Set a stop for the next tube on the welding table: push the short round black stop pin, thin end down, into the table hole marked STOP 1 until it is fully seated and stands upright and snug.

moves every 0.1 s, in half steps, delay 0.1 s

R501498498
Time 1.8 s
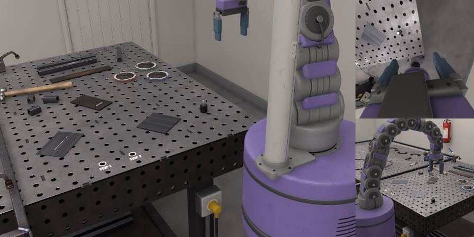C528 R539605591501600501590499545094e555513540

R500504500497502501500
R501514503494508500500
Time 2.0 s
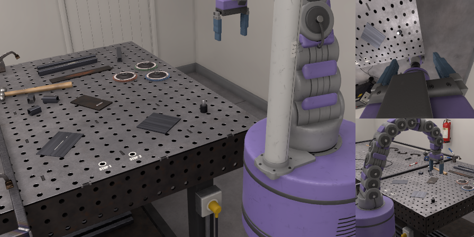C528 R538605591500600500590500544094e555514541

R502526507489514501500
R499536510482520502500
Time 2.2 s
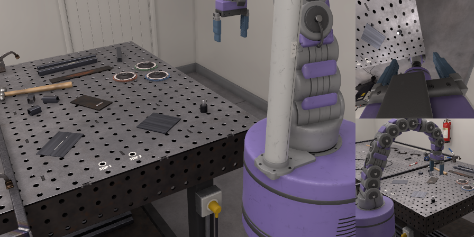C528 R538608592500600496592501539094e554516545

R498540512478526503500
R498540512478528503500
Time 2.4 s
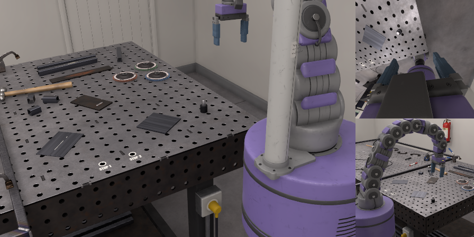C528 R538613593498599487595505530094e555520552

R497544508477528505500
R497542508477528505500
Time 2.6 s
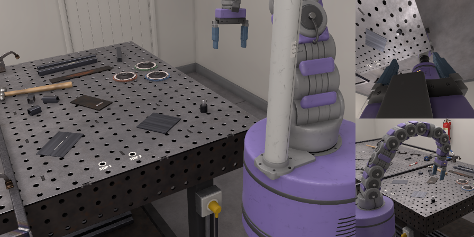C528 R538618594495598479598509519094e556526559

R496544507476528502500
R494544506478528503493
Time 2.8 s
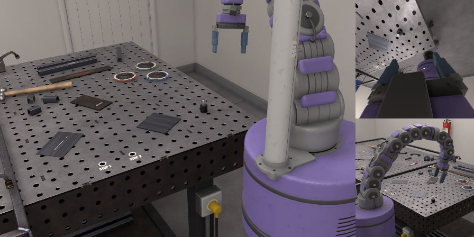C528 R537623596492595471599511508094e557532565

R492544504478526503500
R493540502478526503489
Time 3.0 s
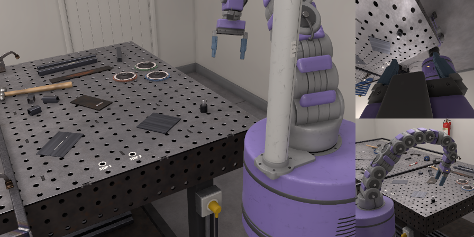C528 R536628596487592464599512496087e558538571

R491544501478526503500
R489540501478528503494
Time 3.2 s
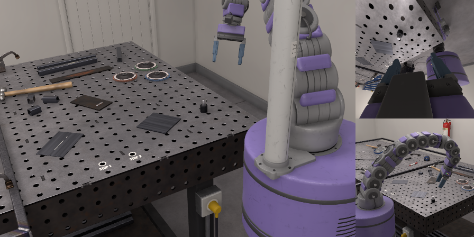C528 R535633597482589457598512485082e560544576

R490540499478528503500
R488538498477526505495
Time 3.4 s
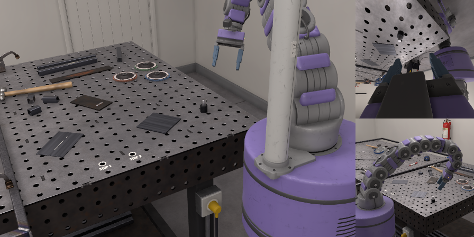C528 R534638597477585452596512474076e562551580

R489538496477526505500
R487536496478528503497
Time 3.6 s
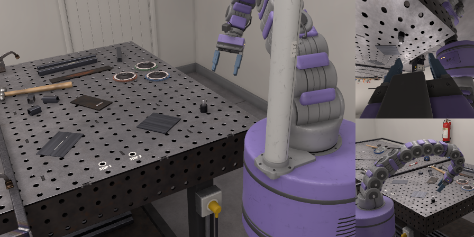C528 R533642597470580447593510463071e564558584

R485534493478528503500
R484534490478528503500
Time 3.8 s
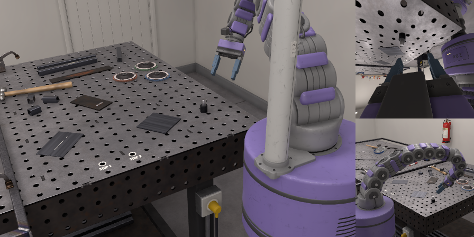C528 R531647596464574444588507453068e566564586

R482530490478528503500
R483528488478526503500
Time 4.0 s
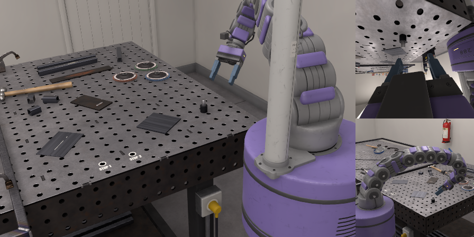C528 R530650595457569442582504443068e567569588

R486524487484518503500
R489516488493508502497
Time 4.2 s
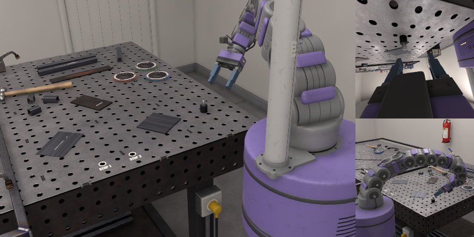C528 R528654594452565441578500437068e569574588

R494504492500502500497
R497500495
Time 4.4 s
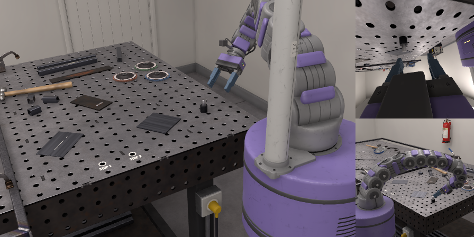C528 R527655593451564441577500436065e569574588

hold
R499498497500500500500
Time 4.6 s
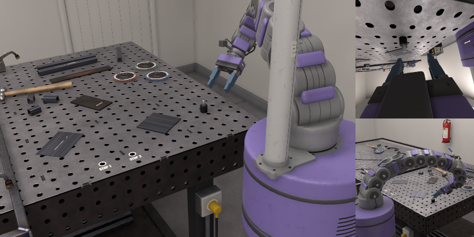C528 R527655593451564441577500436065e569574588

hold
hold
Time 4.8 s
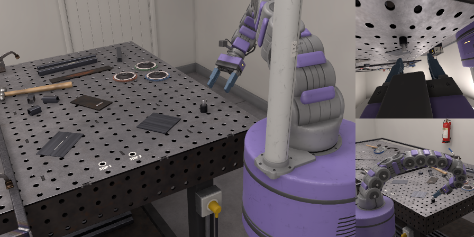C528 R527655593451564441577500436065e569574588

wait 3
R499494496
hold
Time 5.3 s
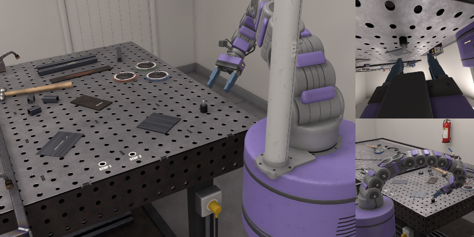C528 R527655593451564441577500436065e569574588

hold
hold
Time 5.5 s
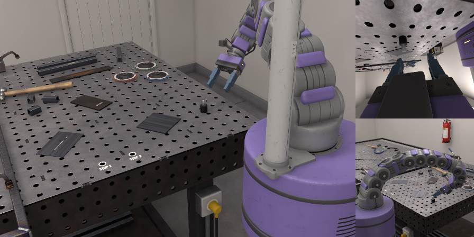C528 R527654593451564441577500436065e569574588

R488510504
R476524509
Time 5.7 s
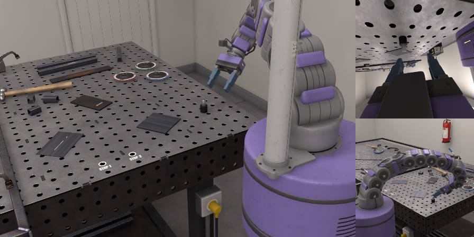C528 R526655594451564441577500436065e568575589

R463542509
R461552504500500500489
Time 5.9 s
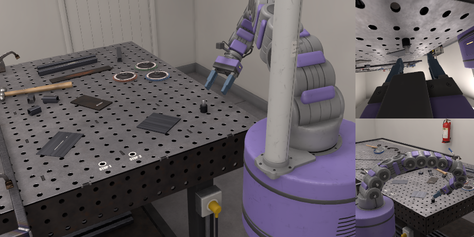C528 R523660595451564441577500436065e565580590

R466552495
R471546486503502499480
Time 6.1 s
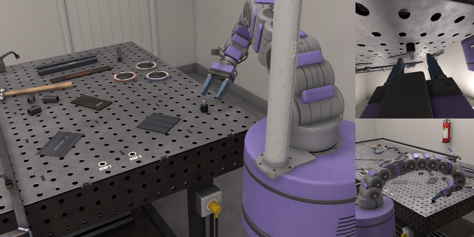C528 R520665595451564440577500437056e563583591

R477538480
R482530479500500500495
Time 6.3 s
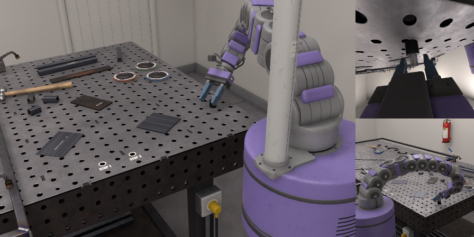C528 R516671593451564441577500436041e559587591

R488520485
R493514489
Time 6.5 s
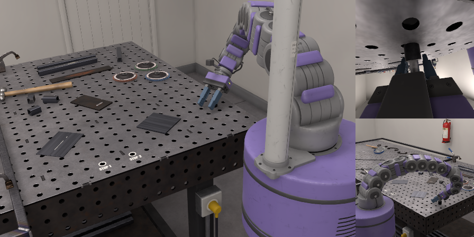C528 R515673591451564441577500436040e558589590

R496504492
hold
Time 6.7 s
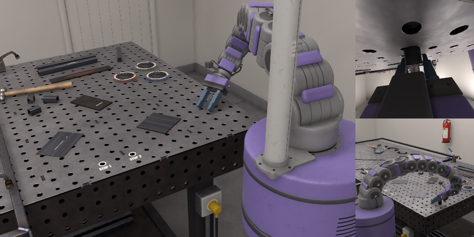C528 R514674591451564441577500436040e558590590

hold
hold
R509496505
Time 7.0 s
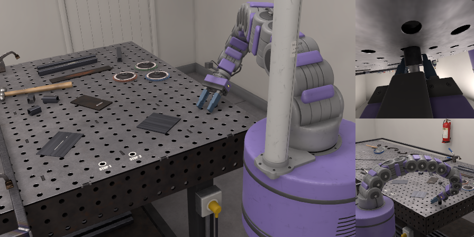C528 R514674591451564441577500436040e558590590

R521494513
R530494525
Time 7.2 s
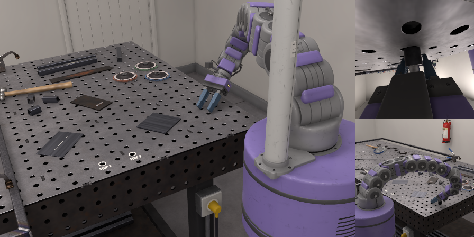C528 R515674592451564441577500436040e559590591

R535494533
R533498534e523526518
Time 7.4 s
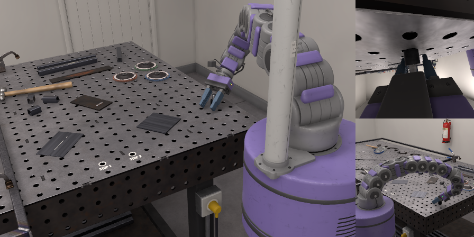C528 R519674595451564441577500436040e561592592

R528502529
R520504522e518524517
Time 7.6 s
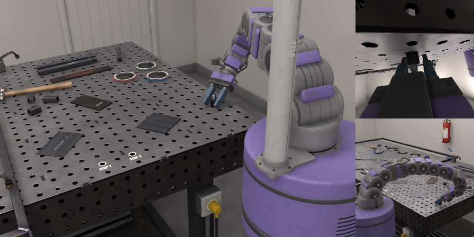C528 R521674598451564441577499436040e563593593

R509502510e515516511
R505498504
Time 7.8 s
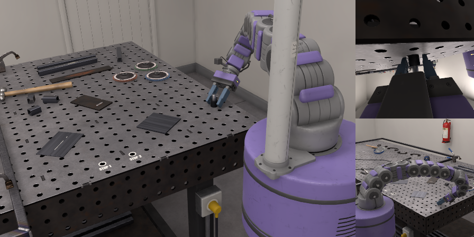C528 R524674601451564441577499436040e565596595

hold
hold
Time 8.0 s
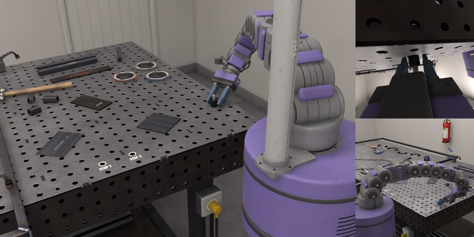C528 R524674601451564440577499436040e566596595

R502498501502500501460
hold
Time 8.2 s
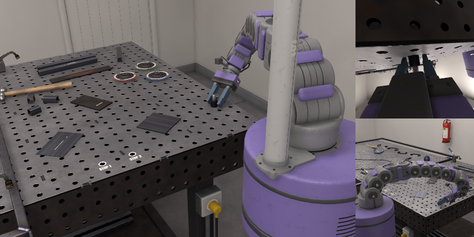C528 R524674601451564440577499436040e566596595

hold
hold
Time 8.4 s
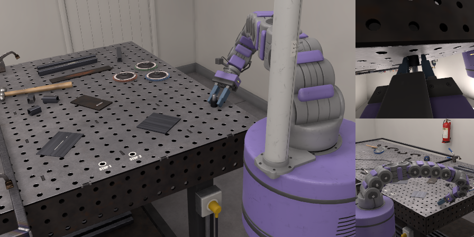C528 R525674601451564441577500436028e566596595

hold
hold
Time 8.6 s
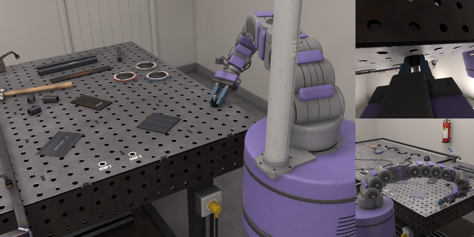C528 R525674601451564440577500436027e566596595

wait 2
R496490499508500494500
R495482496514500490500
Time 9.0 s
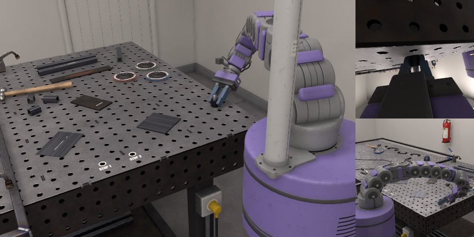C528 R525674601451564441577500436027e566594595

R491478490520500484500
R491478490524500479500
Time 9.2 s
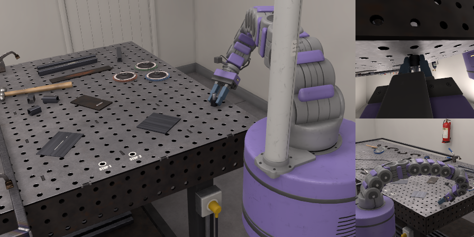C528 R524673601454570445577500436027e563586593

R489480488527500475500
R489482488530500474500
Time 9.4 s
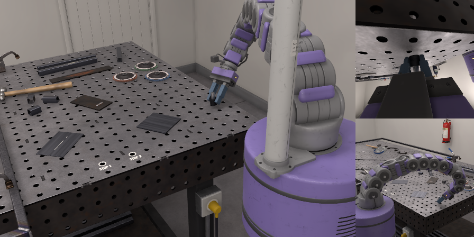C528 R523671600461579452577500436027e559576589

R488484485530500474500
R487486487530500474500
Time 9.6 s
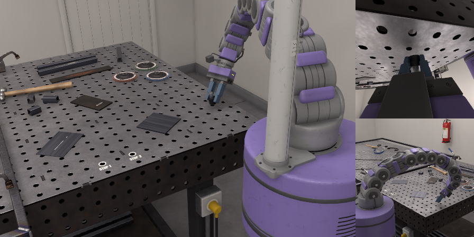C528 R522670599469587462577500436027e554568584

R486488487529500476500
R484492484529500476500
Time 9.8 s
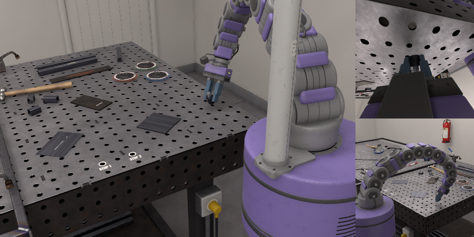C528 R520669598477593472577500436027e548562578

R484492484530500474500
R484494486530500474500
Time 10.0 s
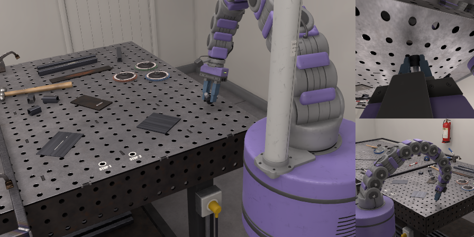C528 R518668596486597483577500436027e540557572

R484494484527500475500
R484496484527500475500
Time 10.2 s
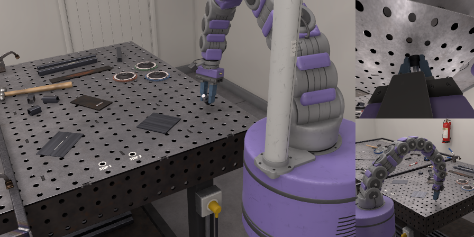C528 R516668595495600494577500436027e531555564

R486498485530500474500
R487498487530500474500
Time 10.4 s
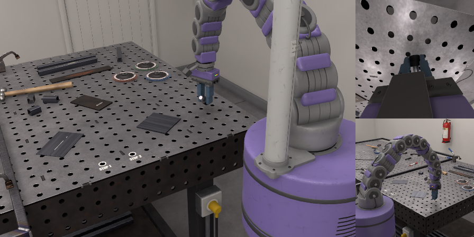C528 R515668593504600505577500436027e521555556

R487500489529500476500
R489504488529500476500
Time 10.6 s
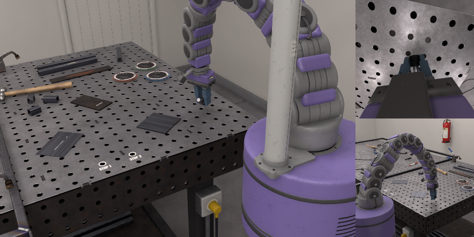C528 R513668592513598516577500436027e512558547

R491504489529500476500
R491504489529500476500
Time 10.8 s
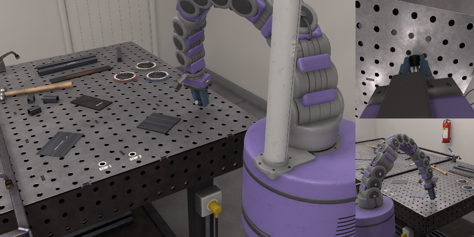C528 R511669591522594527577500436027e504563537

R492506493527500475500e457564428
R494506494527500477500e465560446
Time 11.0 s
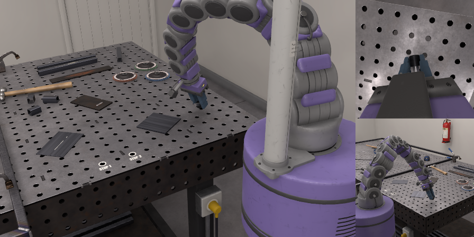C528 R510670590530588537577500437027e499570528

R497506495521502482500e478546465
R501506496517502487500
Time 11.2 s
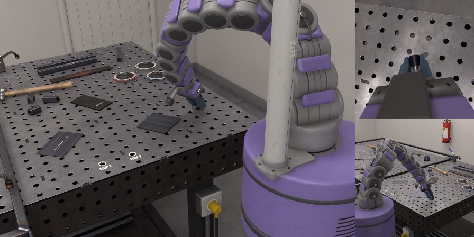C528 R509671589537581545577500437027e496575523

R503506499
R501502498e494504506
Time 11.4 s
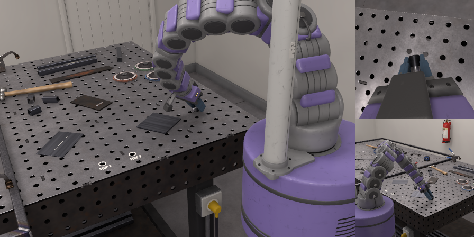C528 R509672589540578548577500436027e496577522

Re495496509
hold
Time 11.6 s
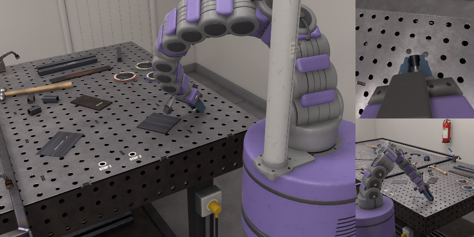C528 R509673589541577549577500436027e495578522

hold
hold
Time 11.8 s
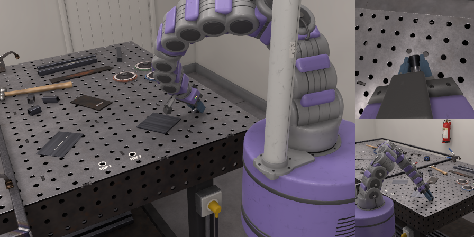C528 R509673589541577549577500436027e495577522

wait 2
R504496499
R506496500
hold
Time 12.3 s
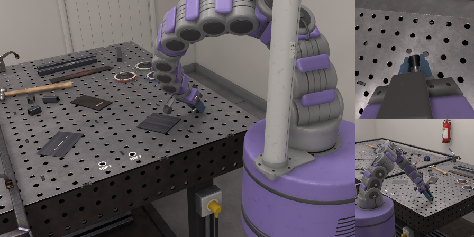C528 R509673589540577549577500436027e495577522

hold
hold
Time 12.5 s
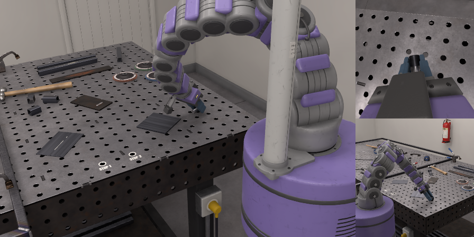C528 R509673589540577549577500436027e495577522

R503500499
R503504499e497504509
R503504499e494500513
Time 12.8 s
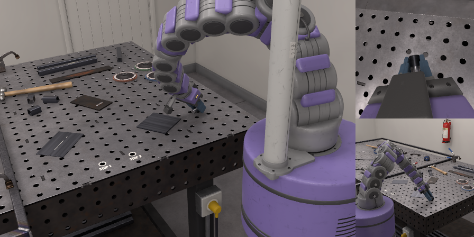C528 R509673589541577549577500436027e495578523

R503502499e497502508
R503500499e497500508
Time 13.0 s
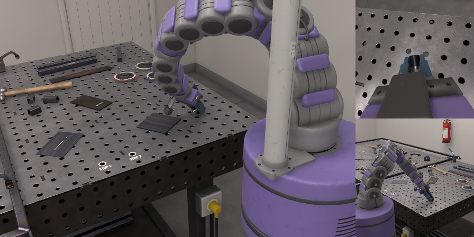C528 R509674589541577549577500436027e494578524

R503500499500498500515e496500507
hold
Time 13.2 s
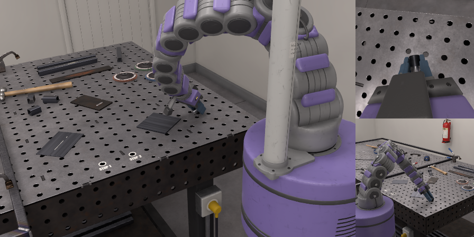C528 R509674589540577549577500436029e494577524

R503498499500500500500
hold
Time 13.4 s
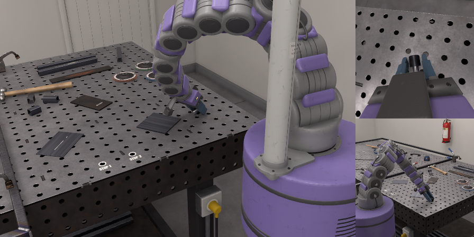C528 R509675589540577549577500437042e494577524

hold
hold
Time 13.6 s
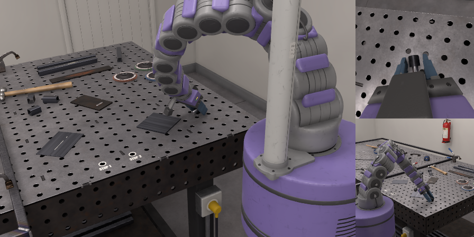C528 R509675589540577549577500436042e494577524

R503492499494500504500
R503488499488500511500
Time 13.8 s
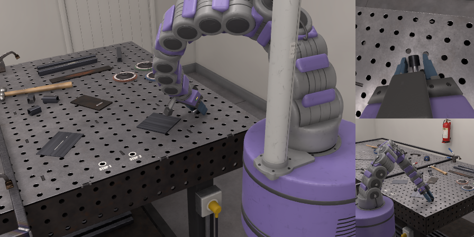C528 R509675589540578549577500436042e494576525

R503492497481500519500
R501496496473500523500
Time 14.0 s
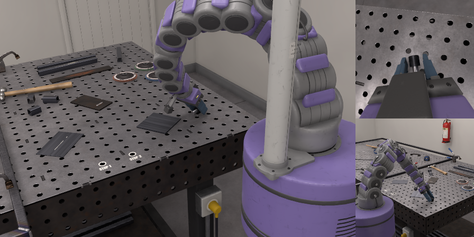C528 R509674589536582544577500436042e496571530

R501498496471500524500
R503496497471500524500
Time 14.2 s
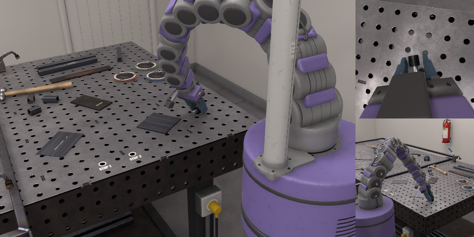C528 R509674589529589535577500436042e501565538

R501496496472500526500
R499496497472500526500
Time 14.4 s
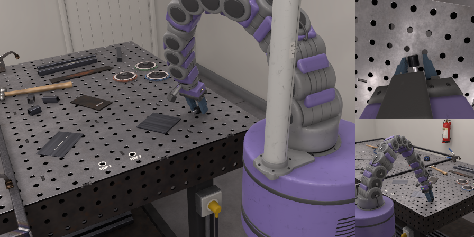C528 R509673589521595525577500436042e509560547

R500496500472500526500
R501496498471500524500
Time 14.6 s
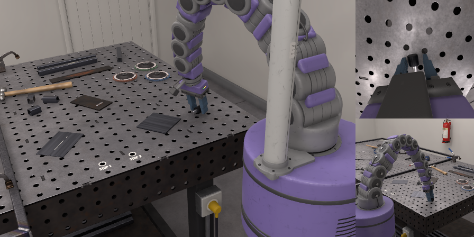C528 R509673589512598515577500436042e518558555

R501496496471500524500
R499498496470500526500
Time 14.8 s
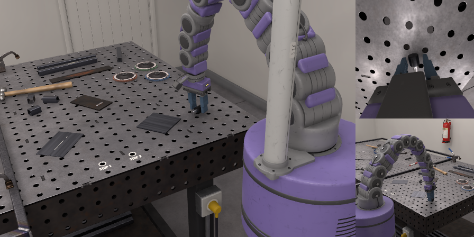C528 R509673589503600504577500436042e526558562

R501500496470500526500
R500498500472500526500
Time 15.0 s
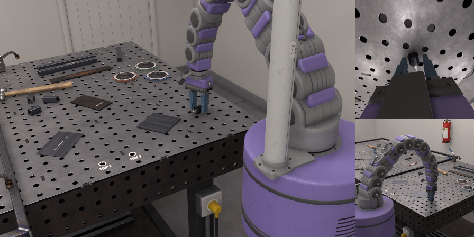C528 R509673589493599492577500436042e535560568

R501500496473500525500
R501498498473500525500
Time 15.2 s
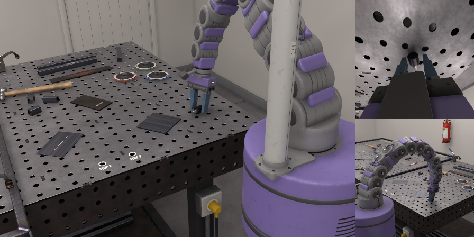C528 R509673589484597482577501436042e542564572

R501496498471500524500
R500498500473500525500
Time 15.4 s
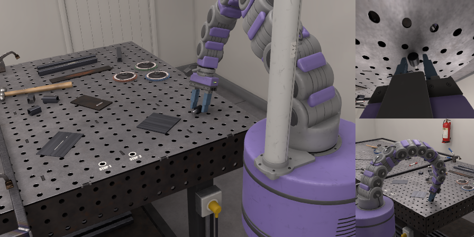C528 R509673589476593472576501436042e546569575

R498498499473500525500
R500496500473500525500
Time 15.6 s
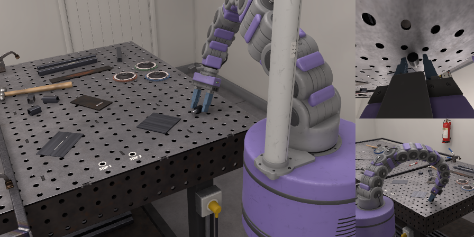C528 R509673589467587462576501435042e548575578

R502498501473500523500
R501496498476500521500
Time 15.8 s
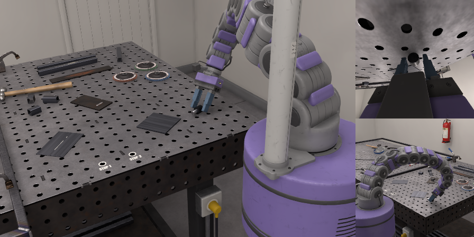C528 R510673589460579454576501435042e550581581

R499496496479500518500
R501496496483500513500
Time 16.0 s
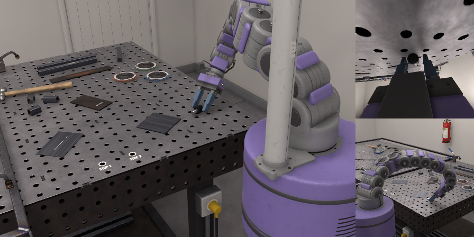C528 R510673589454572447576501435042e550587583

R501496498489500509500
R501496498494500504500
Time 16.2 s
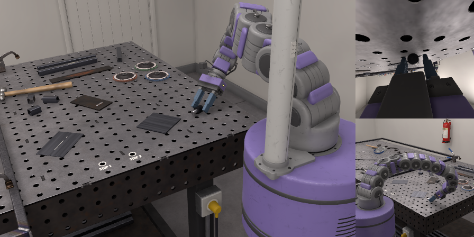C528 R510673589452567444576500435042e551589584

R499498496
R499498496497500501500
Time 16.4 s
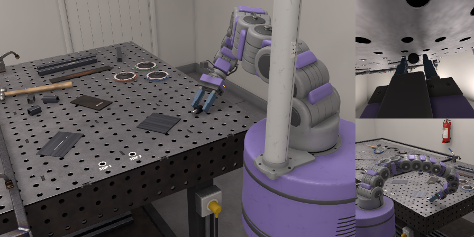C528 R510673589451565442576500435042e551591584

hold
hold
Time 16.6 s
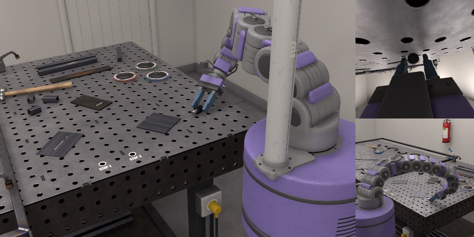C528 R510673588450564442576500435042e551592584

hold
hold
hold
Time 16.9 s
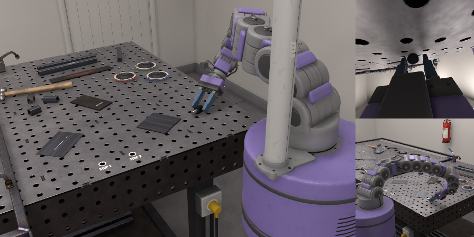C528 R510673588450564442576500435042e551591584

R498498499
hold
hold
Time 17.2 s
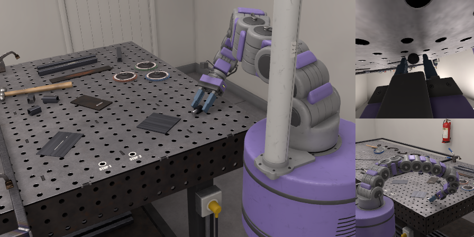C528 R509673589450564442576500435042e551592585

hold
R502500501e503502510
R501504503502498501496e504502514
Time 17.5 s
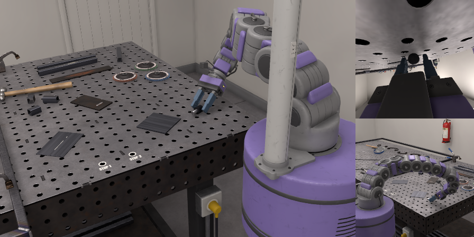C528 R509673589450564442576500435042e551592585

R502504501
R500502500500500500500
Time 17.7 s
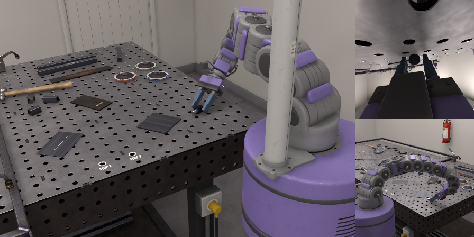C528 R509674589451564441577501436038e551592586

hold
R501498498500500500462
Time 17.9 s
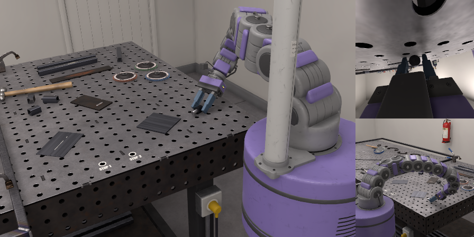C528 R509674589451564441577500436039e551592586

hold
R500498500
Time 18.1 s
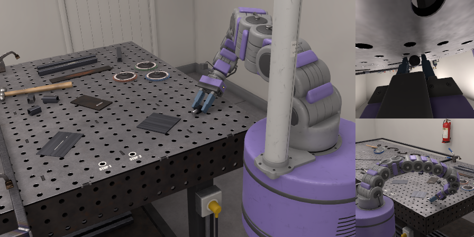C528 R509674589451564441577500436028e551592586

hold
hold
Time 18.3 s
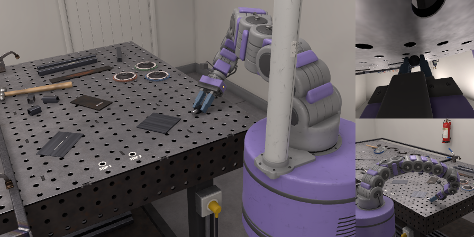C528 R509674589451564441577500436027e551592586

hold
R489486488503500499500
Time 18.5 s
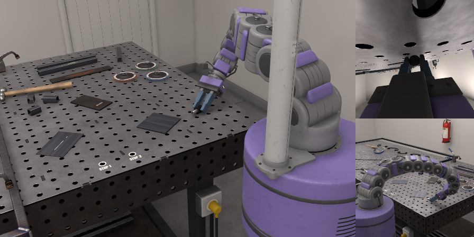C528 R509674589451564441577500436027e551592586

R479472476505500497500
R467464461511500491500
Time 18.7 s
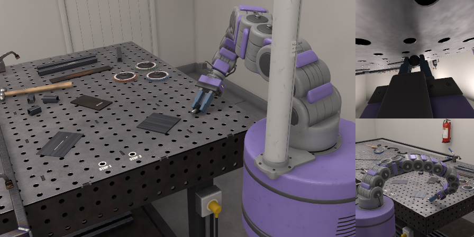C528 R508673588451565442577500436027e551591586

R460462455517500487500
R452460448523498482500
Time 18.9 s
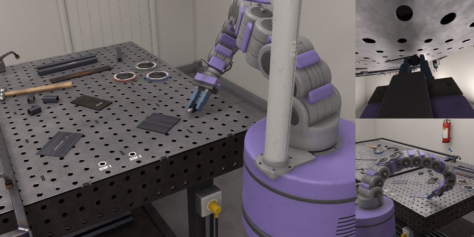C528 R502669582455572447577501436027e548578581

R443462438525498481500
R435464431526498479500
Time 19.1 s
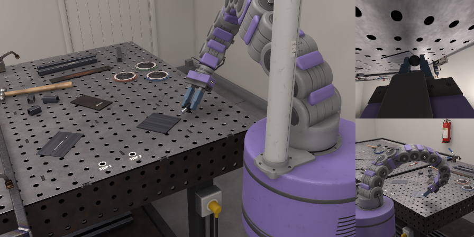C528 R498666578459578452577501436027e546573578

R431468428526498479500
R432472426525498481500
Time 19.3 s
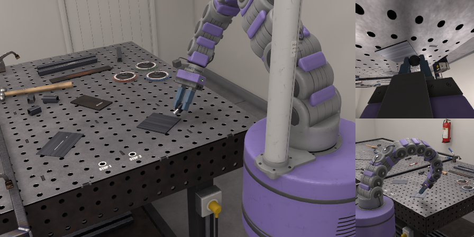C528 R488662568468587462578502438027e535558567

R432478426525498481500
R431480424525498481500e398454402
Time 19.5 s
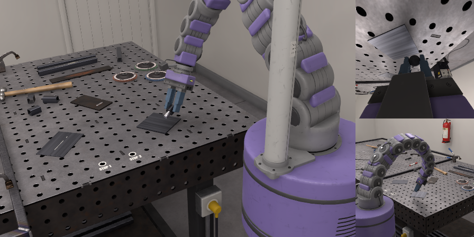C528 R481659560475592471579502438027e524552557

R432484426525498481500
R432486426525498481500
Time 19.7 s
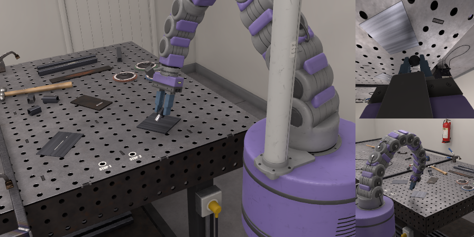C528 R473658552482596480579502439027e513547545

R429488428525498481500
R431490428525500481500
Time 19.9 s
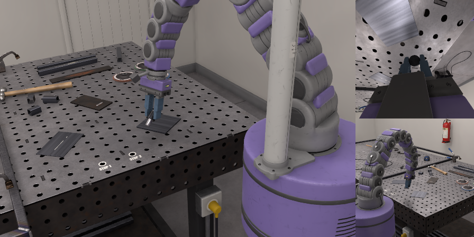C528 R467657546487598487580502440027e507546538

R431492428526500479500
R433496429529498478500
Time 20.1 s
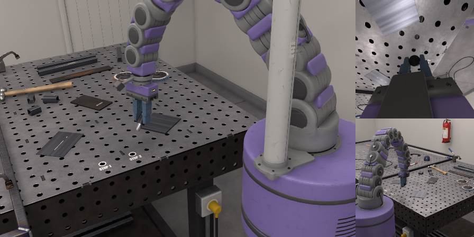C528 R459657538495600497580503440027e495545523

R433500431530498479500
R438502435529498478500
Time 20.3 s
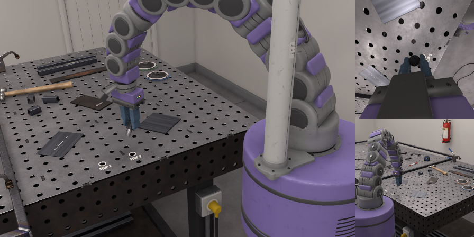C528 R450657528506599511581502441027e482550500

R443504438529498478500
R450508447529498478500e443562451
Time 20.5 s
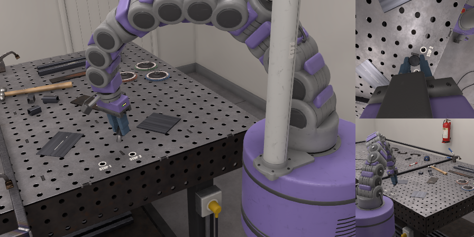C528 R443658521514596522582501443027e476557490

R457508454531498477500e435566461
R462512462531498477500e439580469
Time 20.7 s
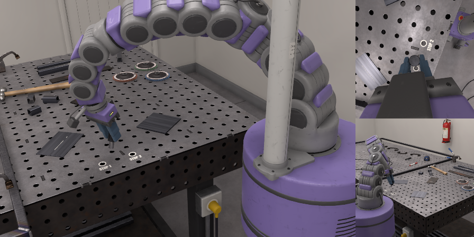C528 R438659515522592533582501443027e470564485

R468512470530498479500e443586468
R478512478528498480500e448586468
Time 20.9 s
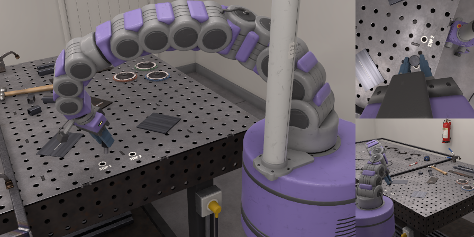C528 R434661512527587541583500444027e467568484

R483514482522498484500e462580470
R489514488513498492500e469558479
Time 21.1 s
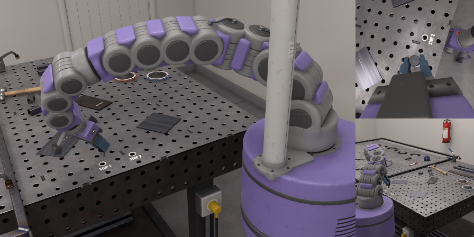C528 R432663509534579551583500444027e460580478

R497510495506500496500e480532485
R503502497503500499500e487514489
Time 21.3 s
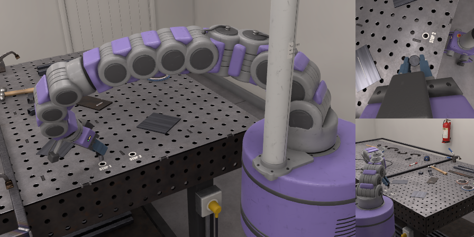C528 R431665509535577553583500445027e459582477

hold
hold
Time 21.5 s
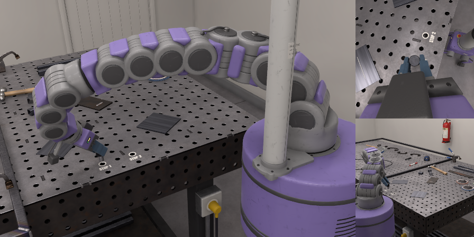C528 R431665509536577553583500444027e457583476

hold
hold
hold
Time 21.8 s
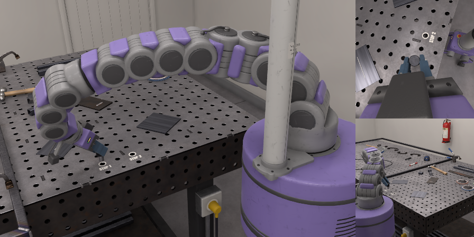C528 R431665509536577553583500445027e458582476

hold
R504496499
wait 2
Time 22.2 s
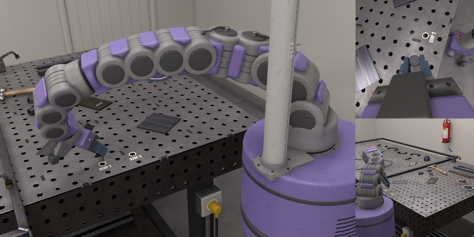C528 R431665509536577553583500445027e458582476

hold
R503500497
R505504497499500502500
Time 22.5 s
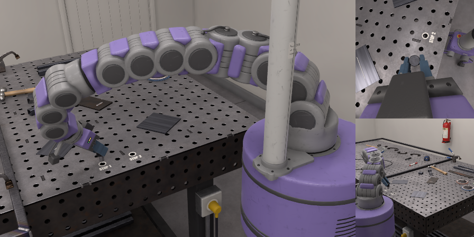C528 R431665509536577553583500445027e458583476

R505504497
hold
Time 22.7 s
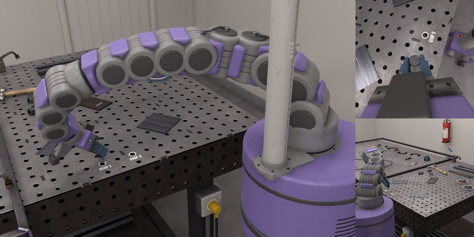C528 R432666509535577553583500445027e458583476

R503500499
hold
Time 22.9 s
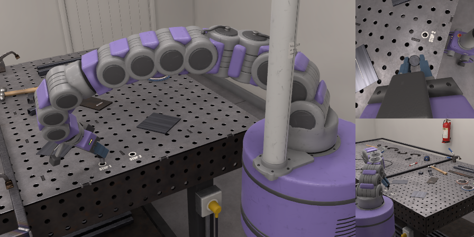C528 R432667509535577553583500445027e458583476

R503498499
hold
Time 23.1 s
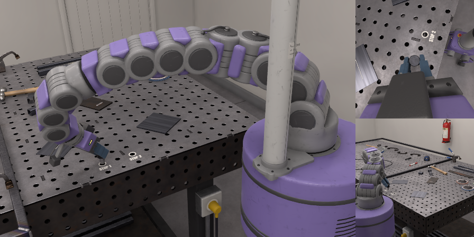C528 R432667509535577553583500445027e458583476

hold
R501496498
R501498496
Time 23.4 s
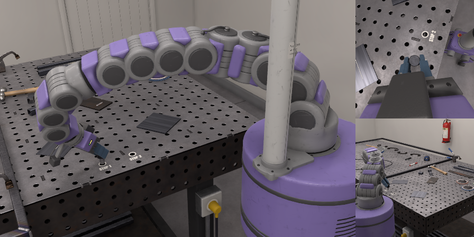C528 R431667509535577553583500445027e458583476

R503502497
R503506499
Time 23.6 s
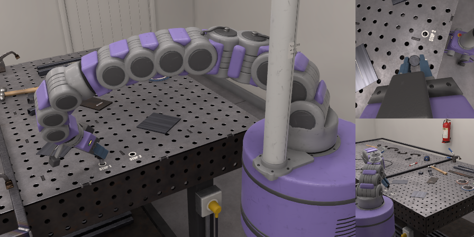C528 R431668508535577553583500444027e457584476

R503506499
R503506499
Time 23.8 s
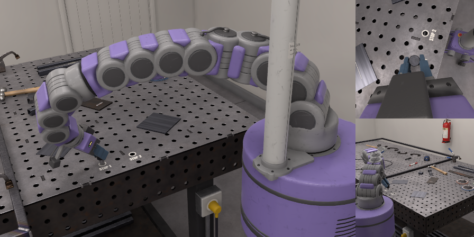C528 R431669508535577553583500444027e457585476

hold
hold
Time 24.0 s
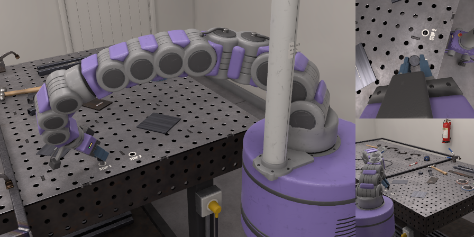C528 R431669508535577553583500444027e457585476

hold
R503502499
R503508499
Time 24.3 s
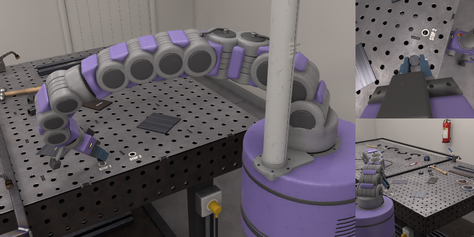C528 R431669508535577553583500445027e457586476

R503512499
R503512499
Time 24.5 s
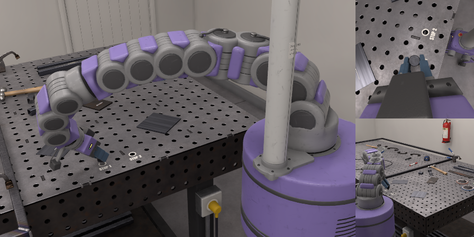C528 R431671508535577553583500445027e457587476

R503512499
R503512499
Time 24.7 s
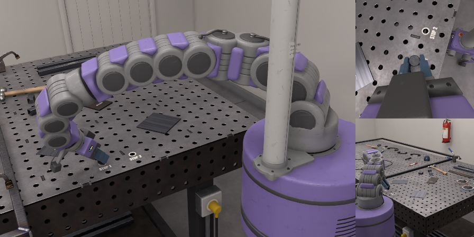C528 R431672508535577553583500445027e457588476

R503510499
R504510499
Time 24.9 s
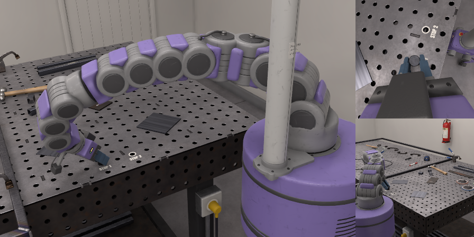C528 R431674508535577553583500445027e456589476

R504512499
R504514501498500499500
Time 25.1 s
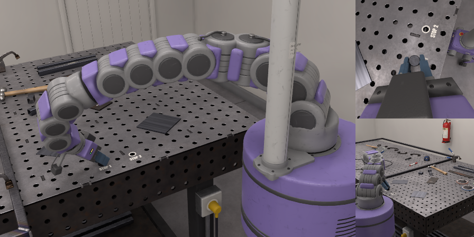C528 R431674508535577553583501445027e456590476

hold
hold
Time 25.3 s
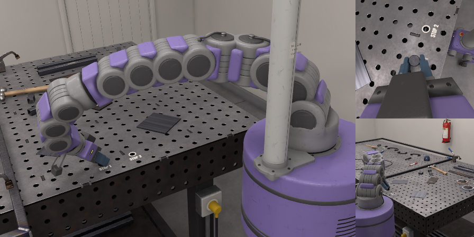C528 R431675508535577554583501445028e456590477

R503502499
R503496497
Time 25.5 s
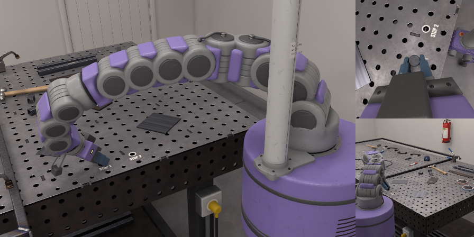C528 R431675508535577553583500445027e456590476

R503494497
hold
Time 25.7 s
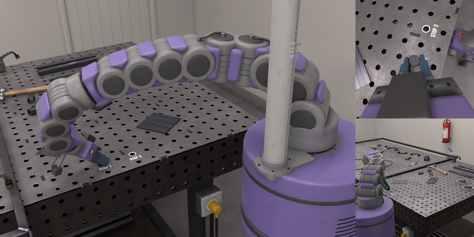C528 R431675508535577553583500445027e456590476

hold
R503496497500500500513
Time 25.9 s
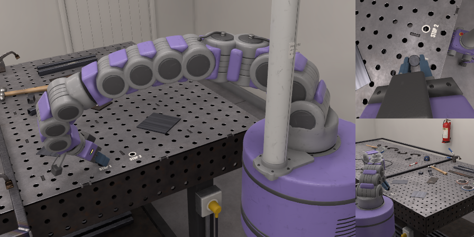C528 R431675508535577553583500445027e456590477

hold
hold
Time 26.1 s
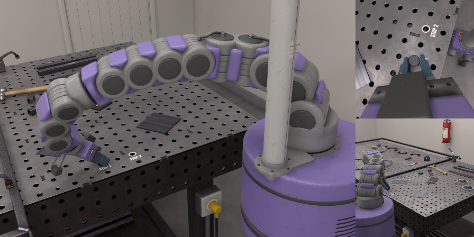C528 R431675508535577553583500445038e456590476

hold
R502490501499500502510
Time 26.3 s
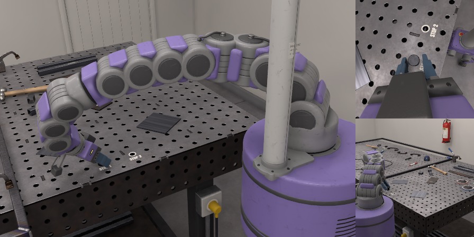C528 R431675508535577553583500445040e456590476

R501482498
R498468493500500500509
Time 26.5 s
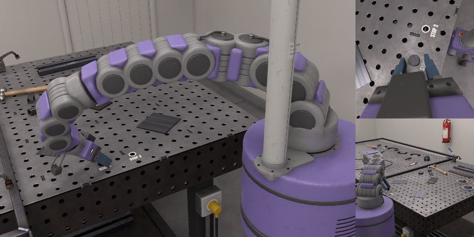C528 R431674508535577553583500445050e457589476

R496452488
R491436482500500500507e493464477
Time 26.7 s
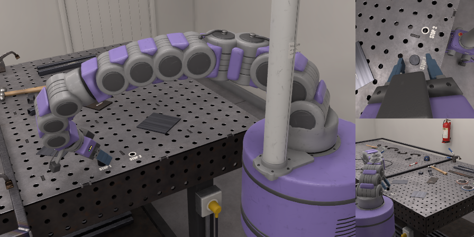C528 R430668507535577553583500445058e457585475

R489426477e492456468
R487424470500500500508e492462468
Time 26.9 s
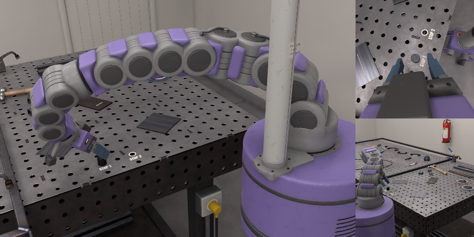C528 R429661505535577553583500445065e456579472

R486426474e491468470
R489436477501500498507e493480472
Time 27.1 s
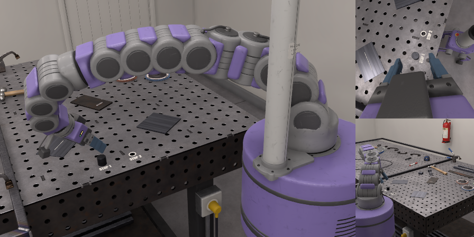C528 R427653502535578553583500444073e456574469

R493454483e493492477
R497476491500500500500
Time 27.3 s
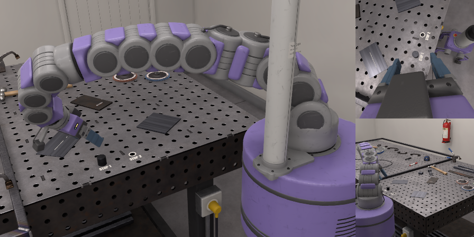C528 R426648500535577553583500445080e456571466

hold
hold
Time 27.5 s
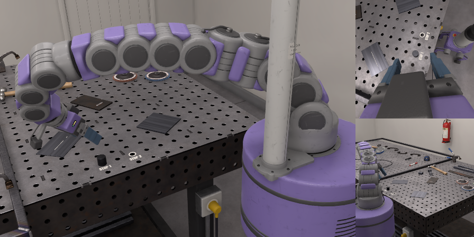C528 R426647500535577553583500444080e456571466

hold
R503496499
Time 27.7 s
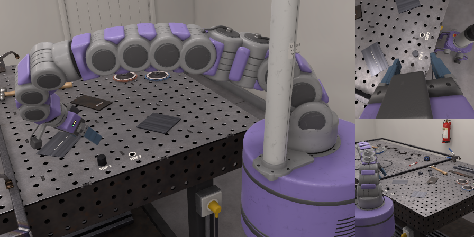C528 R426647500535577553583500444080e456571466

hold
hold
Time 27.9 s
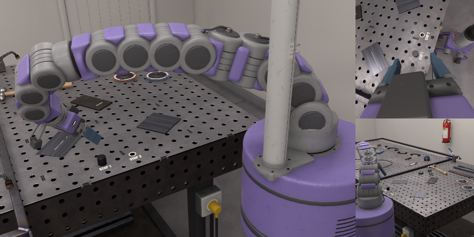C528 R426647500535577553583500444080e456571466

hold
hold
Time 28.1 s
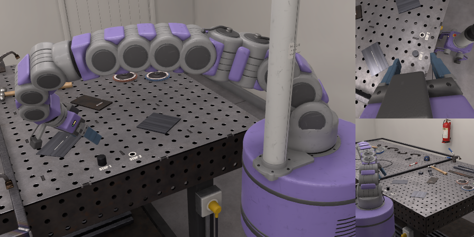C528 R426647500535577553583500444080e456571466

hold
hold
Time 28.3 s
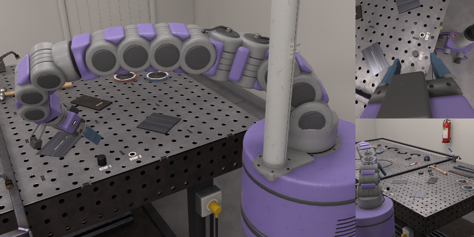C528 R426647500535577553583500444080e456571466

done
